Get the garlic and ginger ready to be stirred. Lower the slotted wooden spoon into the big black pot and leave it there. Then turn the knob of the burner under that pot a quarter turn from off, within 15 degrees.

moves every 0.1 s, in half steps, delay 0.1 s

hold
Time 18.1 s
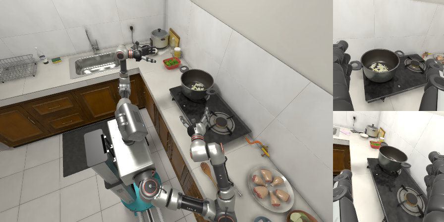C552 R543669382504513599592462501126t500425645i523574647m500574647r477574647e574717273 L481658510599508507507499400126t500576645i523426647m500426647r477426647e415735506

Ri500503499r500503499
Ri500511495r500511495
Ri500517491r500517491
Ri500520489r500520489
hold
Ri500513491r500513491
hold
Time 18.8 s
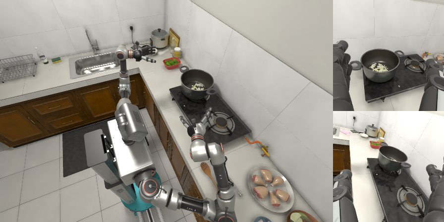C552 R543669382504513599592462501126t500424645i523596635m500574647r477596635e574717273 L481658510599508507507499400126t500576645i523426647m500426647r477426647e415735506

hold
Ri500504496r500504496
R502504501t500506500m500494500
R504506501t500512500m500489500
Rm500489500
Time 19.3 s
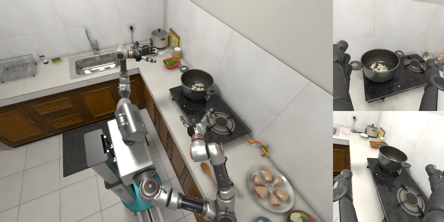C552 R544669382504513599592461501121t500429646i523599632m500568647r477599632e574718272 L481658510599508507507499400126t500576645i523426647m500426647r477426647e415735506

R500502500t500510499m500490499
Rt500508499m500489499
Rt500507500m500489500
Rt500506500m500488500
R502502501499500502500t500506500m500487497
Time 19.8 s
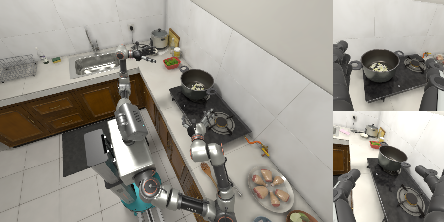C552 R544670382504513599592461501092t500442645i523599633m500551647r477599633e574718272 L481658510599508507507499400126t500576645i523426647m500426647r477426647e415735506

R506510500496504505500t500507500m500488494
R512524503491508512500t500508500m500487488e496488488
R520540504486514520500t500509500m500488487e496482479
R532556502480522529500t500509498m500489490e493472474
R543568496475530535500t500510494m500490494e489464468
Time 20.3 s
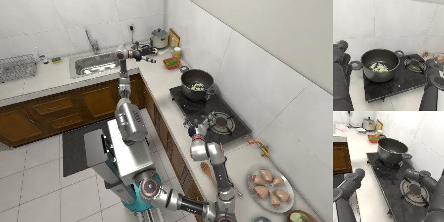C552 R549679383512524596597476494062t500451645i523599633m500531633r477599633e573715268 L481658510599508507507499400126t500576645i523426647m500426647r477426647e415735506

R553578485473538541500t500510491m500492498e487464462
R564590470472548547500t500509488e482462454
R574598454475560550500t500512488e477460450
R582600434479570552500t500510491e471462448
R586600414483580553500t500508495e467462444
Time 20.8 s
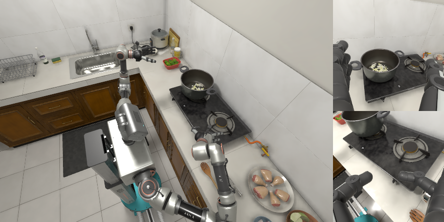C552 R568704373536555575585513450037t500468630i523599633m500523631r477599633e567705255 L481658510599508507507499400126t500576645i523426647m500426647r477426647e415735506

R585598396488588551500t500506499e463464442
R579594379494596547500t500495504m500497499e460472443
R569588366498600542500t500504501m500499500e458476444
R557582357502600538500m500501500e454482447
R543576356504600532500m500501500e455490450
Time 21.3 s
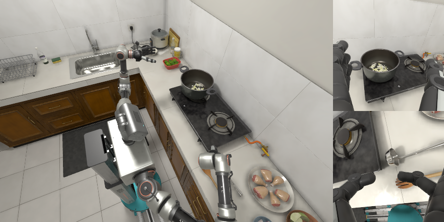C552 R587728343554576536515534407033t500471630i523599633m500522630r477599633e558699242 L481658510599508507507499400126t500576645i523426647m500426647r477426647e415735506

R528572360505598526500t500503499e460494456
R515564370505592519500e464500462
R504556383507582514500e463508464
R495550399506572511500e469512470
R493544415503562508500e475506477
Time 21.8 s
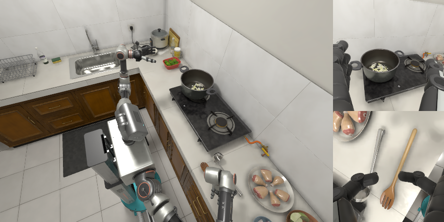C552 R592746306551586497435536433030t500475629i523599633m500523630r477599633e546700228 L481658510599508507507499400126t500576645i523426647m500426647r477426647e415735506

R492534434502550505500e481506484
R491524453501536503500e487504490
R494516472501522503500
R496508488499512502500
hold
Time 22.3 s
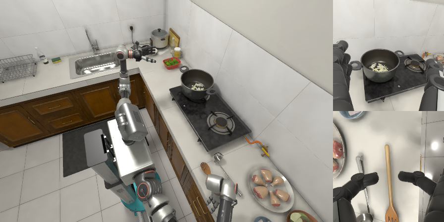C552 R590754292543588482414534462030t500475629i523599633m500523630r477599633e540702223 L481658510599508507507499400126t500576645i523426647m500426647r477426647e415735506

hold
hold
R500500500
R503508503502498505500
R508518507504498510500
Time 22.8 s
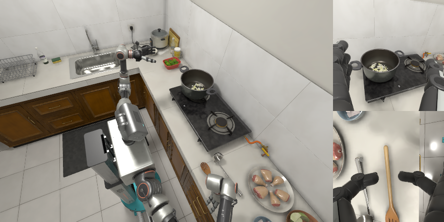C552 R590754293542589482414533462030t500475629i523599633m500523630r477599633e541702224 L481658510599508507507499400126t500576645i523426647m500426647r477426647e415735506

R513528512505498515500
R514534514508496518500
R517538516509496521500
R519542518510496523500
R520548521511494526500
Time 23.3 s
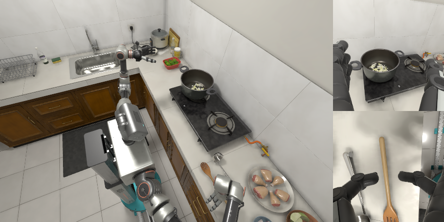C552 R594764297525596489410519461030t500475629i523599633m500523630r477599633e545702227 L481658510599508507507499400126t500576645i523426647m500426647r477426647e415735506

R522552522511494526500
R522550520511494526500
R520548519512496524500
R514546514508496518500
R508544507506498513500
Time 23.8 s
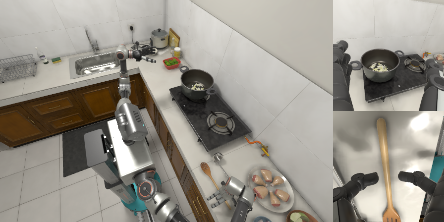C552 R598777302503600499409502458030t500475629i523599633m500523630r477599633e553705234 L481658510599508507507499400126t500576645i523426647m500426647r477426647e415735506

R505538504e512504513
R501532503t500502500m500498501
R499522502t500504500m500495501
R498516499
R501508498t500504500m500495500
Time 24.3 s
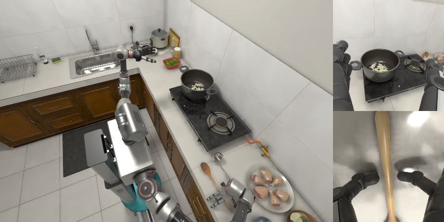C552 R599785303500600500409500458024t500478629i523599633m500519631r477599633e554706236 L481658510599508507507499400126t500576645i523426647m500426647r477426647e415735506

R500504500t500504500m500494500
Rm500494500
Rt500503499m500494499
Rt500504499m500494499
Rm500494500
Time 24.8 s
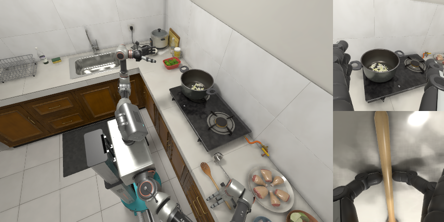C552 R599786303500600500409500458012t500482629i523599633m500512631r477599633e554706236 L481658510599508507507499400126t500576645i523426647m500426647r477426647e415735506

Rt500504500m500495500
Rt500503498i500503498m500493496r500503498
Rt500508494i500499500m500486489r500499500
R500494500t500512491i500496503m500480484r500496503
R500482500t500512492i500494505m500482486r500494505
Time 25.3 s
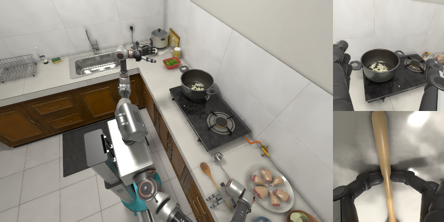C552 R599785303500600500409500458007t500484628i523598633m500509629r477598633e554706236 L481658510599508507507499400126t500576645i523426647m500426647r477426647e415735506

R500468500t500513493i500494505m500480487r500494505
R502458501t500512494i500493505r500493505
R506450502r500494504
R507442505499502497500i500495503r500495503
R512430509499506493500i500495503r500495503
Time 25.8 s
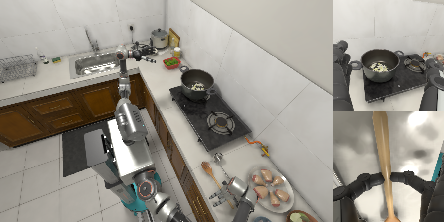C552 R600773303501600500409501458006t500485628i523589640m500509630r477589640e553703235 L481658510599508507507499400126t500576645i523426647m500426647r477426647e415735506

R517422511499508491500i500495503r500495503
R524412516500508489500i500495503r500495503e504466512
R529408518499510487500e505460515
R532408522500514485500e510460523
R535410525499514482500
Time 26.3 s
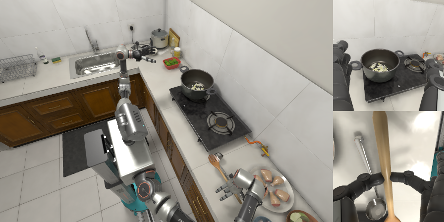C552 R606752307511599499407510465006t500485628i523584643m500509630r477584643e554697237 L481657510599508507507499400126t500576645i523426647m500426647r477426647e415735506

R539410526499514480500
R541410527499516480500
R543412528498516478500
R543414528498516478500
R545414529498518478500e508450544
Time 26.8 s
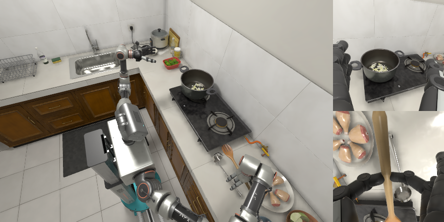C552 R618725315531595495406529480006t500485628i523583643m500509630r477583643e558684248 L481658510599508507507499400126t500576645i523426647m500426647r477426647e415735506

R546416531499518476500e507448548
R548418532499518476500
R546420531499518476500
R545426529499518476500
R541432527498516478500
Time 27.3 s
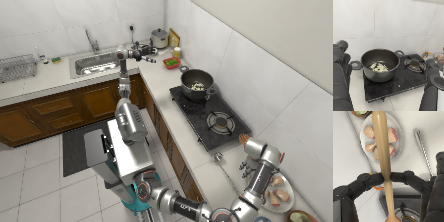C552 R630705322547587488412547494006t500485628i523583643m500509630r477583643e559673259 L481658510599508507507499400126t500576645i523426647m500426647r477426647e415735506

R537440526499514480500
R532448522499512482500
R527458517500510485500
R520468514501508487500
R512482509
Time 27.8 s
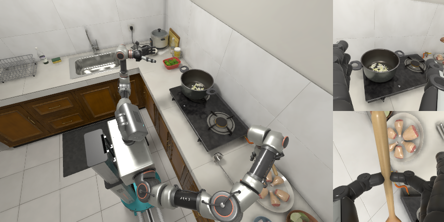C552 R639690328558579481420560504006t500485628i523583643m500509630r477583643e560666272 L481658510599508507507499400126t500576645i523426647m500426647r477426647e415735506

R504494501
R501500498499500497500
Rt500512494i500499500m500479485r500499500
hold
hold
Ri500497501r500497501 B500502506
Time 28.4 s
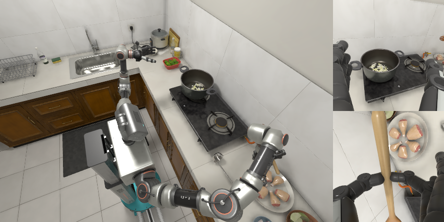C552 R640689329560577480422562505006t500485628i523582643m500509630r477582643e560665274 L481658510599508507507499400126t500576645i523426647m500426647r477426647e415735506

B500504517
Ri500496502r500496502 B500507530
B500510542
B501514552
B502516560
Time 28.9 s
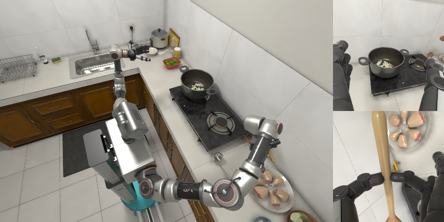C552 R641689347561578485421562498006t500485628i523579645m500509630r477579645e565665286 L467657515599508515515499401126t500576645i523426647m500426647r477426647e401735506

B502517567
B503518572
B504519575
B505520577
B507519576
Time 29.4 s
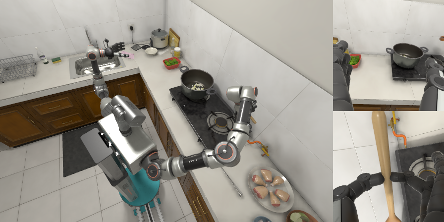C552 R630689414563578503425562476006t500485628i523578645m500509630r477578645e575665340 L416658526590508542542499409126t500576645i523426647m500426647r477426647e351735497

B508517573
B508516567
B507514561
B507511552
B506508542
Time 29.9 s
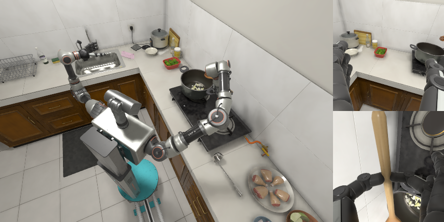C552 R606689471560578519434562458006t500485628i523578645m500509630r477578645e573665383 L371658525577508564564499423126t500576645i523426647m500426647r477426647e317735481

B504506531
B503504519
hold
R501500498
hold
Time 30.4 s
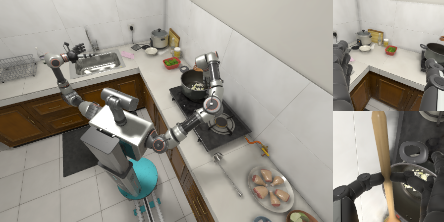C552 R596689487559577524437562453006t500485628i523578645m500509630r477578645e571665394 L357658522571508570570499429126t500576645i523426647m500426647r477426647e310735475

hold
hold
R497500501 Lt500499500i500501500m500501500r500501500
R499508502496500499500 Lt500494500i500506500m500506500r500506500
R499516502491500494500 Lt500488500i500512500m500512500r500512500
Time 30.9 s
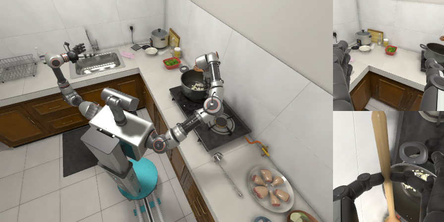C552 R596689487559577524437562453006t500485628i523578645m500509630r477578645e571665393 L358658522571508570570499429126t500576645i523426647m500426647r477426647e310735475

R498524506488502493500 Lt500488500i500512500m500512500r500512500
R495530507484502491500 Lt500490500i500511500m500511500r500511500
R495534507480502490500 Lt500493500i500511500m500511500r500511500
R494538509478502489500 Lt500494500i500511500m500511500r500511500
R494544509477502488500t500511495m500479484 Lt500494500i500511500m500511500r500511500
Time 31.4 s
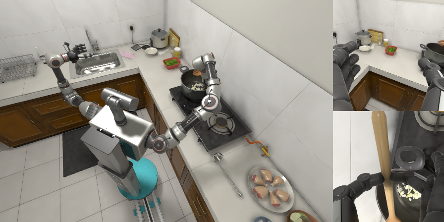C552 R596697488565575511442559444006t500485628i523578645m500509630r477578645e568666401 L358658522571508570570499429099t500561646i523444647m500444647r477444647e310735475

R496550509477502487500 Lt500493500i500510500m500510500r500510500
R494548509477502487500 Lt500492499i500504500m500504500r500504500
R495546507478502489500 Lt500492499i500504500m500504500r500504500
R495542507480502490500 Lt500491500
R497540507484500491500 Lt500498500i500504500m500504500r500504500
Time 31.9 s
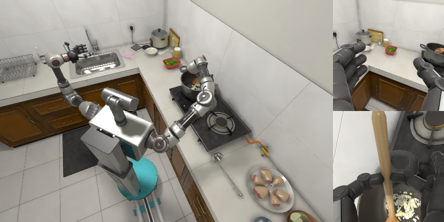C552 R595710490573568495447552433006t500485628i523578645m500509630r477578645e563669412 L358658522571508570570499429079t500551645i523454647m500454647r477454647e310735475

R499536504488500493500 Li500501500m500501500r500501500
R497532501489502496500 Lt500497500
R497524501493500497500 Lt500491500i500504500m500504500r500504500
R499518502496500499500t500509496m500483488 Lt500498500i500499500m500499500r500499500
R500512500t500503499m500494497 Lt500496500i500502500m500502500r500502500
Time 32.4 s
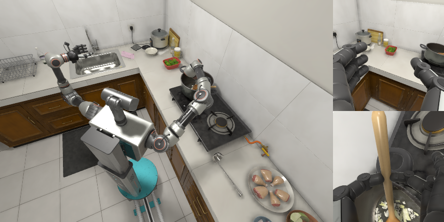C552 R594718491577563488450548428006t500485628i523578645m500509630r477578645e562673416 L358658522571508570570499429071t500546645i523457647m500457647r477457647e310735475

R500506500t500499500m500500501 Lt500501500i500498500m500498500r500498500
Rt500499500m500501500
Rt500498499m500501499
Rt500498499m500502499
Rt500494499i500505498m500507499r500505498
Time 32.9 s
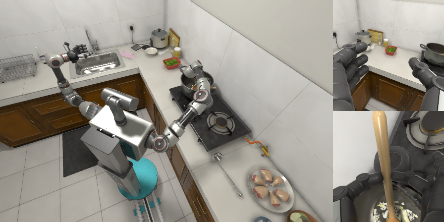C552 R594719491577563488449548428010t500483629i523578645m500511631r477578645e562673416 L358658522571508570570499429071t500545645i523456647m500456647r477456647e310735475

Rt500492501i500514492m500511500r500514492
Rt500494501i500515491r500515491
Rt500498500i500513491m500506500r500513491
Ri500513491m500502500r500513491
Rt500501500r500510493
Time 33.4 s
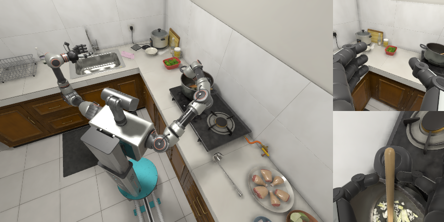C552 R594719491577563488449548428027t500476629i523593636m500521630r477593637e562673416 L358658522571508570570499429072t500545645i523456647m500456647r477456647e310735475

Ri500507494r500507494
Ri500503497r500503497
hold
Ri500504496r500504496
Ri500504496r500504496
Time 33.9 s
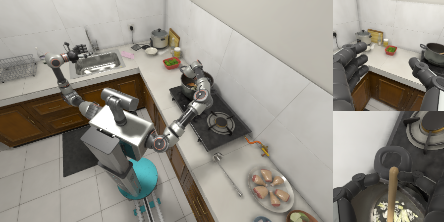C552 R594719491577563488449548428027t500477629i523599633m500521630r477599632e562673416 L358658522571508570570499429072t500545645i523456647m500456647r477456647e310735475

hold
hold
R491492501t500497500m500503500 L515514500495502502500t500498500i500502500m500502500r500502500
R480484501t500492500m500508500 L530532499490504504500t500492500i500508500m500508500r500508500
R467472496504498501500 L546546499486508507500t500489500i500512500m500512500r500512500
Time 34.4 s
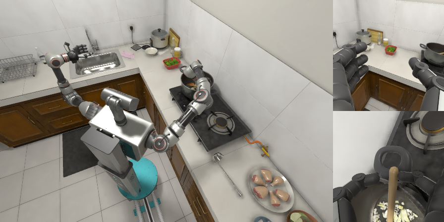C552 R594719491577563488449548428027t500477629i523599633m500522630r477599633e562673416 L359659521571510569570498428071t500545645i523456647m500456647r477456647e310735475

R457466485509498506500i500504496m500505500 L556554499483508510500t500489500i500512500m500512500r500512500
R451460465517498511500t500497500 L568562497478508511500t500488500i500512500m500512500r500512500
R452456448524496516500r500504496 L576568494478510511500t500488500i500513500m500513500r500513500
R457458435529494520500e541474409 L581570492478510511500t500487500i500512500m500512500r500512500
R462464429530494521500i500504496 L581568492478508511500t500496498i500502499m500502499r500502499
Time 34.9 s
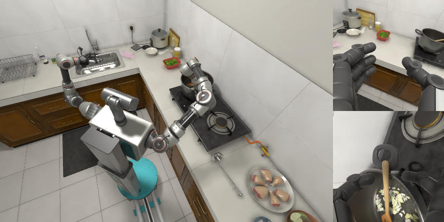C552 R581708483571570500447554434042t500469628i523598633m500529631r477599633e567665401 L378677521575529560564491424038t500530646i523474647m500474647r477474647e311739475

R466470428530496523500 L581568492478506511500t500488496i500506498m500506498r500506498
R473474429530496523500r500504496 L583568492480506512500t500495500i500503500m500503500r500503500
R478478435526494521500 L583568492481506510500t500492498i500505499m500505499r500505499
R482482443523496518500i500504496 L584566490484506509500t500487496i500507498m500507498r500507498
R486486455518498514500 L586564489484504509500t500500501i500500501m500500501r500500501
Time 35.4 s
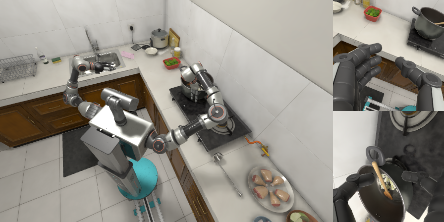C552 R573701465556579524440559447042t500469629i523598633m500529631r477598633e578668376 L400696518574546549561482423020t500519644i523481646m500481646r477481646e309734474

R489490468513498512500r500504496 L585562491484502507500t500495499i500503500m500503500r500503500e490434504
R494496483506498507500 L581562492485502505500t500507503i500497502m500497502r500497502e522474532
Ri500506494 L584560490487502506500t500505502e556518564
L587560492490502504500e579538572
R501500503500500500500r500504496 L588560490490502504500i500499500m500499500r500499500
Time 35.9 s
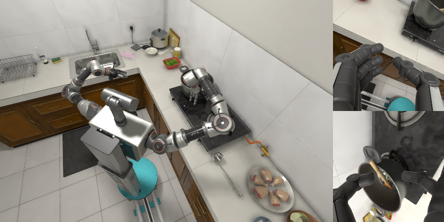C552 R570699459551580532437560451042t500469629i523598633m500529631r477598633e580670370 L423713515571557540561476425019t500519644i523482647m500482647r477482647e317730485

R501500498i500504496 L588560486490500504500
L588560484490498503500
L590560484491498501500
Rr500504496 L590560486493500501500
L590558486494498500500
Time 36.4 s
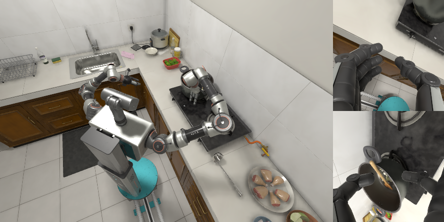C552 R570699459551580532437560451042t500469629i523599633m500529631r477598633e581670370 L446729512570562535562471427021t500520645i523481647m500481647r477481647e336739497

Ri500504496 L588558484495498496500
L588558484498498495500
Rr500504496 L588558486499496493500
L590560486499496491500
Ri500504496 L588562486501498487500
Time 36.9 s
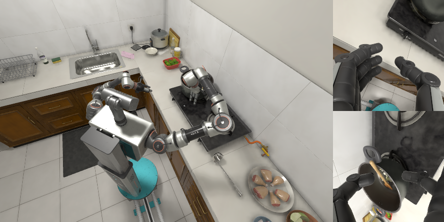C552 R570699459551580532437560451042t500469629i523598633m500529631r477597634e581670370 L473746508571561534563466430021t500520645i523481647m500481647r477481647e362753501

L587562487504498484500
L584562489506498481500
Rr500504497 L575558491507500477500
Ri500504496 L563552493510500476500e524574451
L547542495508500480500e517566453
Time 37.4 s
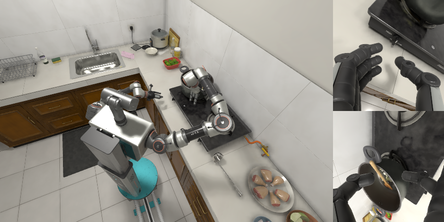C552 R571699459551580532437560451042t500469629i523598633m500529631r477598634e581670370 L496762504580547537557459429021t500520645i523481647m500481647r477481647e374770493

Rr500504496 L531530497507500483500
L515516500504500489500
Ri500504496r500504497 L504506501
hold
hold
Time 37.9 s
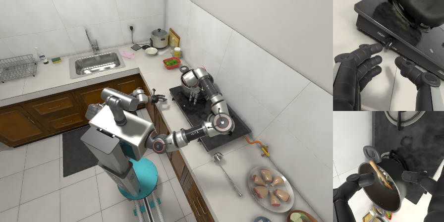C552 R570699459551580532437560451042t500469629i523598634m500529631r477600631e581670370 L502767504585537538552456427021t500520645i523481647m500481647r477481647e375776488

L510506506
L524512510
Ri500504496 L534516512
L542518515
L547520517
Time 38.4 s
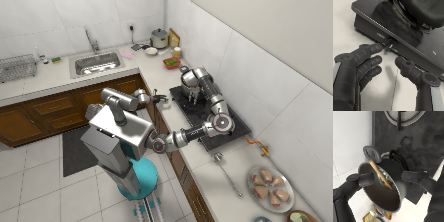C552 R570699459551580532437560451042t500469629i523597634m500529631r477603629e581670370 L506769506585537538552456427021t500520645i523481647m500481647r477481647e379777488

L549522517
L543520517
Ri500504497 L533516515t500497500i500503500m500503500r500503500
L524510510t500495500i500505500m500505500r500505500
L517506507t500495500i500505500
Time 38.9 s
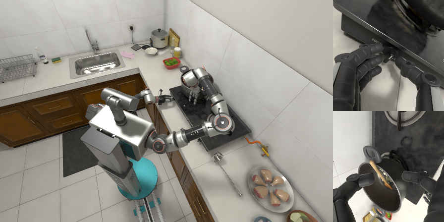C552 R571699459551580532437560451042t500469629i523598634m500529631r477603629e581670370 L519775511584537538552456427020t500519645i523482647m500482647r477482647e389776488

Ri500504496 L509504504t500495500i500505500m500505500r500505500
Ri500504497 Lt500498499i500501499m500501499r500501499
Lt500491496i500504498m500504498r500504498
L499500502498498499500t500484493i500507497m500507497r500507497
L499500502487494495500t500479490i500510496m500510496r500510496
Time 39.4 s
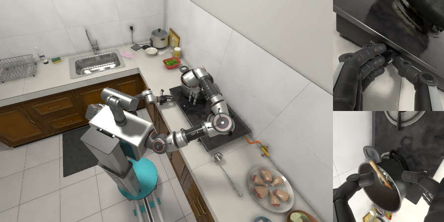C552 R570699459551580532437560451042t500469629i523601631m500529631r477603629e581670370 L521776511585537538552456427011t500515645i523487646m500487646r477487646e390776488

L499500504475488488500t500479490m500510496
L499502504458480481500
L499502504445476476500t500481490
L499504504438472473500t500482491i500500501
L499504504435470474500t500483491i500499501m500511496r500508497
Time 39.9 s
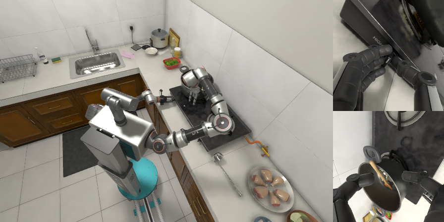C552 R570699459551580532437560451042t500469629i523603629m500529631r477603629e581670370 L521775511585536538551427455009t500513644i523497642m500486647r477489645e394785478

L500506504433470473500
L500506504433470473500
L501508503435470474500t500485492m500512495r500507497
L501508503441472476500t500485493r500507498
L502508501452478481500
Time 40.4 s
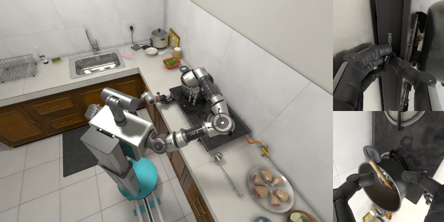C552 R570699459551580532437560451042t500469629i523603629m500529631r477603629e581670370 L520775511585536538534407512010t500512643i523496643m500484648r477490645e401793465

L502508501462484487500
L503506499479490494500
L503506499492496499500
hold
hold
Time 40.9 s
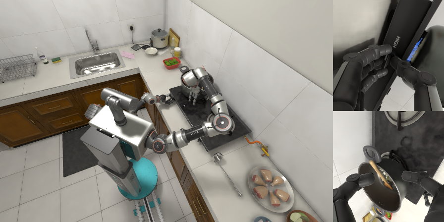C552 R570699459551580532437560451042t500469629i523603629m500529631r477603629e581670370 L520775511585536539519411541010t500512643i523496643m500484647r477493644e406796456

L501506498t500488494i500498500m500510495r500501499
Lt500495498i500493502m500505497r500497501
L501504498t500504501i500488503m500500499r500491502
L499504497t500508502i500487504m500498500r500490503
L491500494t500508502i500489503m500498500r500489503
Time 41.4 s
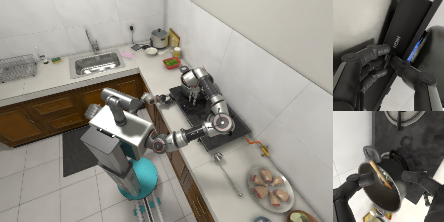C552 R570699459551580532437560451042t500469629i523603629m500529631r477603629e581670370 L520775511585536539520411541012t500513643i523491644m500483647r477491644e406796456

L484494491t500507501i500495501
L473488487t500503500r500498500
L461482484t500503500i500498500m500498500r500498500
L450472480502502505500t500507500i500493500m500493500r500494500
L445462476503504510500t500510500i500489500m500490500r500490500
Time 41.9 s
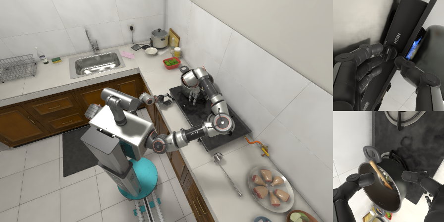C552 R570699459551580532437560451042t500469629i523603629m500529631r477603629e581670370 L513772508584537538521411541022t500521645i523481647m500481647r477481647e400797455

L447448477506508517500t500509500i500491500
L454438480510512523500
L463436485512514529500
L470440488513514531500
L476446490510512528500
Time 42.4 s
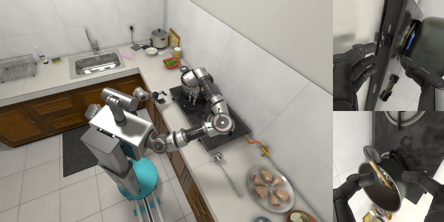C552 R570699459551580532437560451042t500469629i523603629m500529631r477603629e581670370 L500758502579550535541414531041t500530645i523471647m500472647r477471647e400789471

L481454493508512523500e517446565
L485464494508510518500e507448559
L489474496505506515500e502456548
L494484498
L498494499501502503500
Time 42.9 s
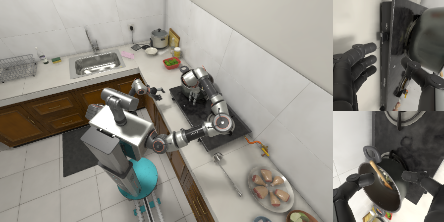C552 R570699459551580532437560451042t500469629i523603629m500529631r477603629e581670370 L495748500572561533557421521041t500530645i523471647m500471647r477471647e402778484

hold
hold
hold
hold
hold
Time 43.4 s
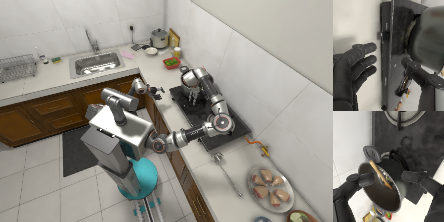C552 R570699459551580532437560451042t500469629i523603629m500529631r477603629e581670370 L495748500572561533558421520041t500530645i523471647m500471647r477471647e402778484

hold
hold
hold
hold
hold
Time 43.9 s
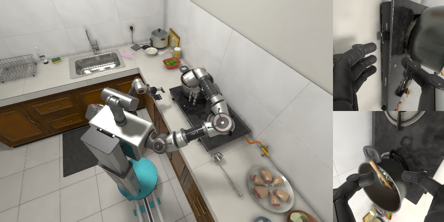C552 R570699459551580532437560451042t500469629i523603629m500529631r477603629e581670370 L495748500572561533558421520041t500530645i523471647m500471647r477471647e402778484

hold
hold
hold
hold
hold
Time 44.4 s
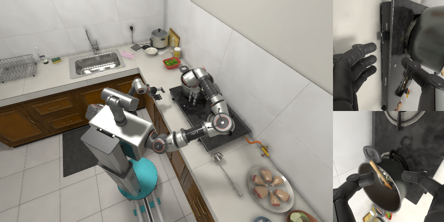C552 R570699459551580532437560451042t500469629i523603629m500529631r477603629e581670370 L495748500572561533558421520041t500530645i523471647m500471647r477471647e402778484

done
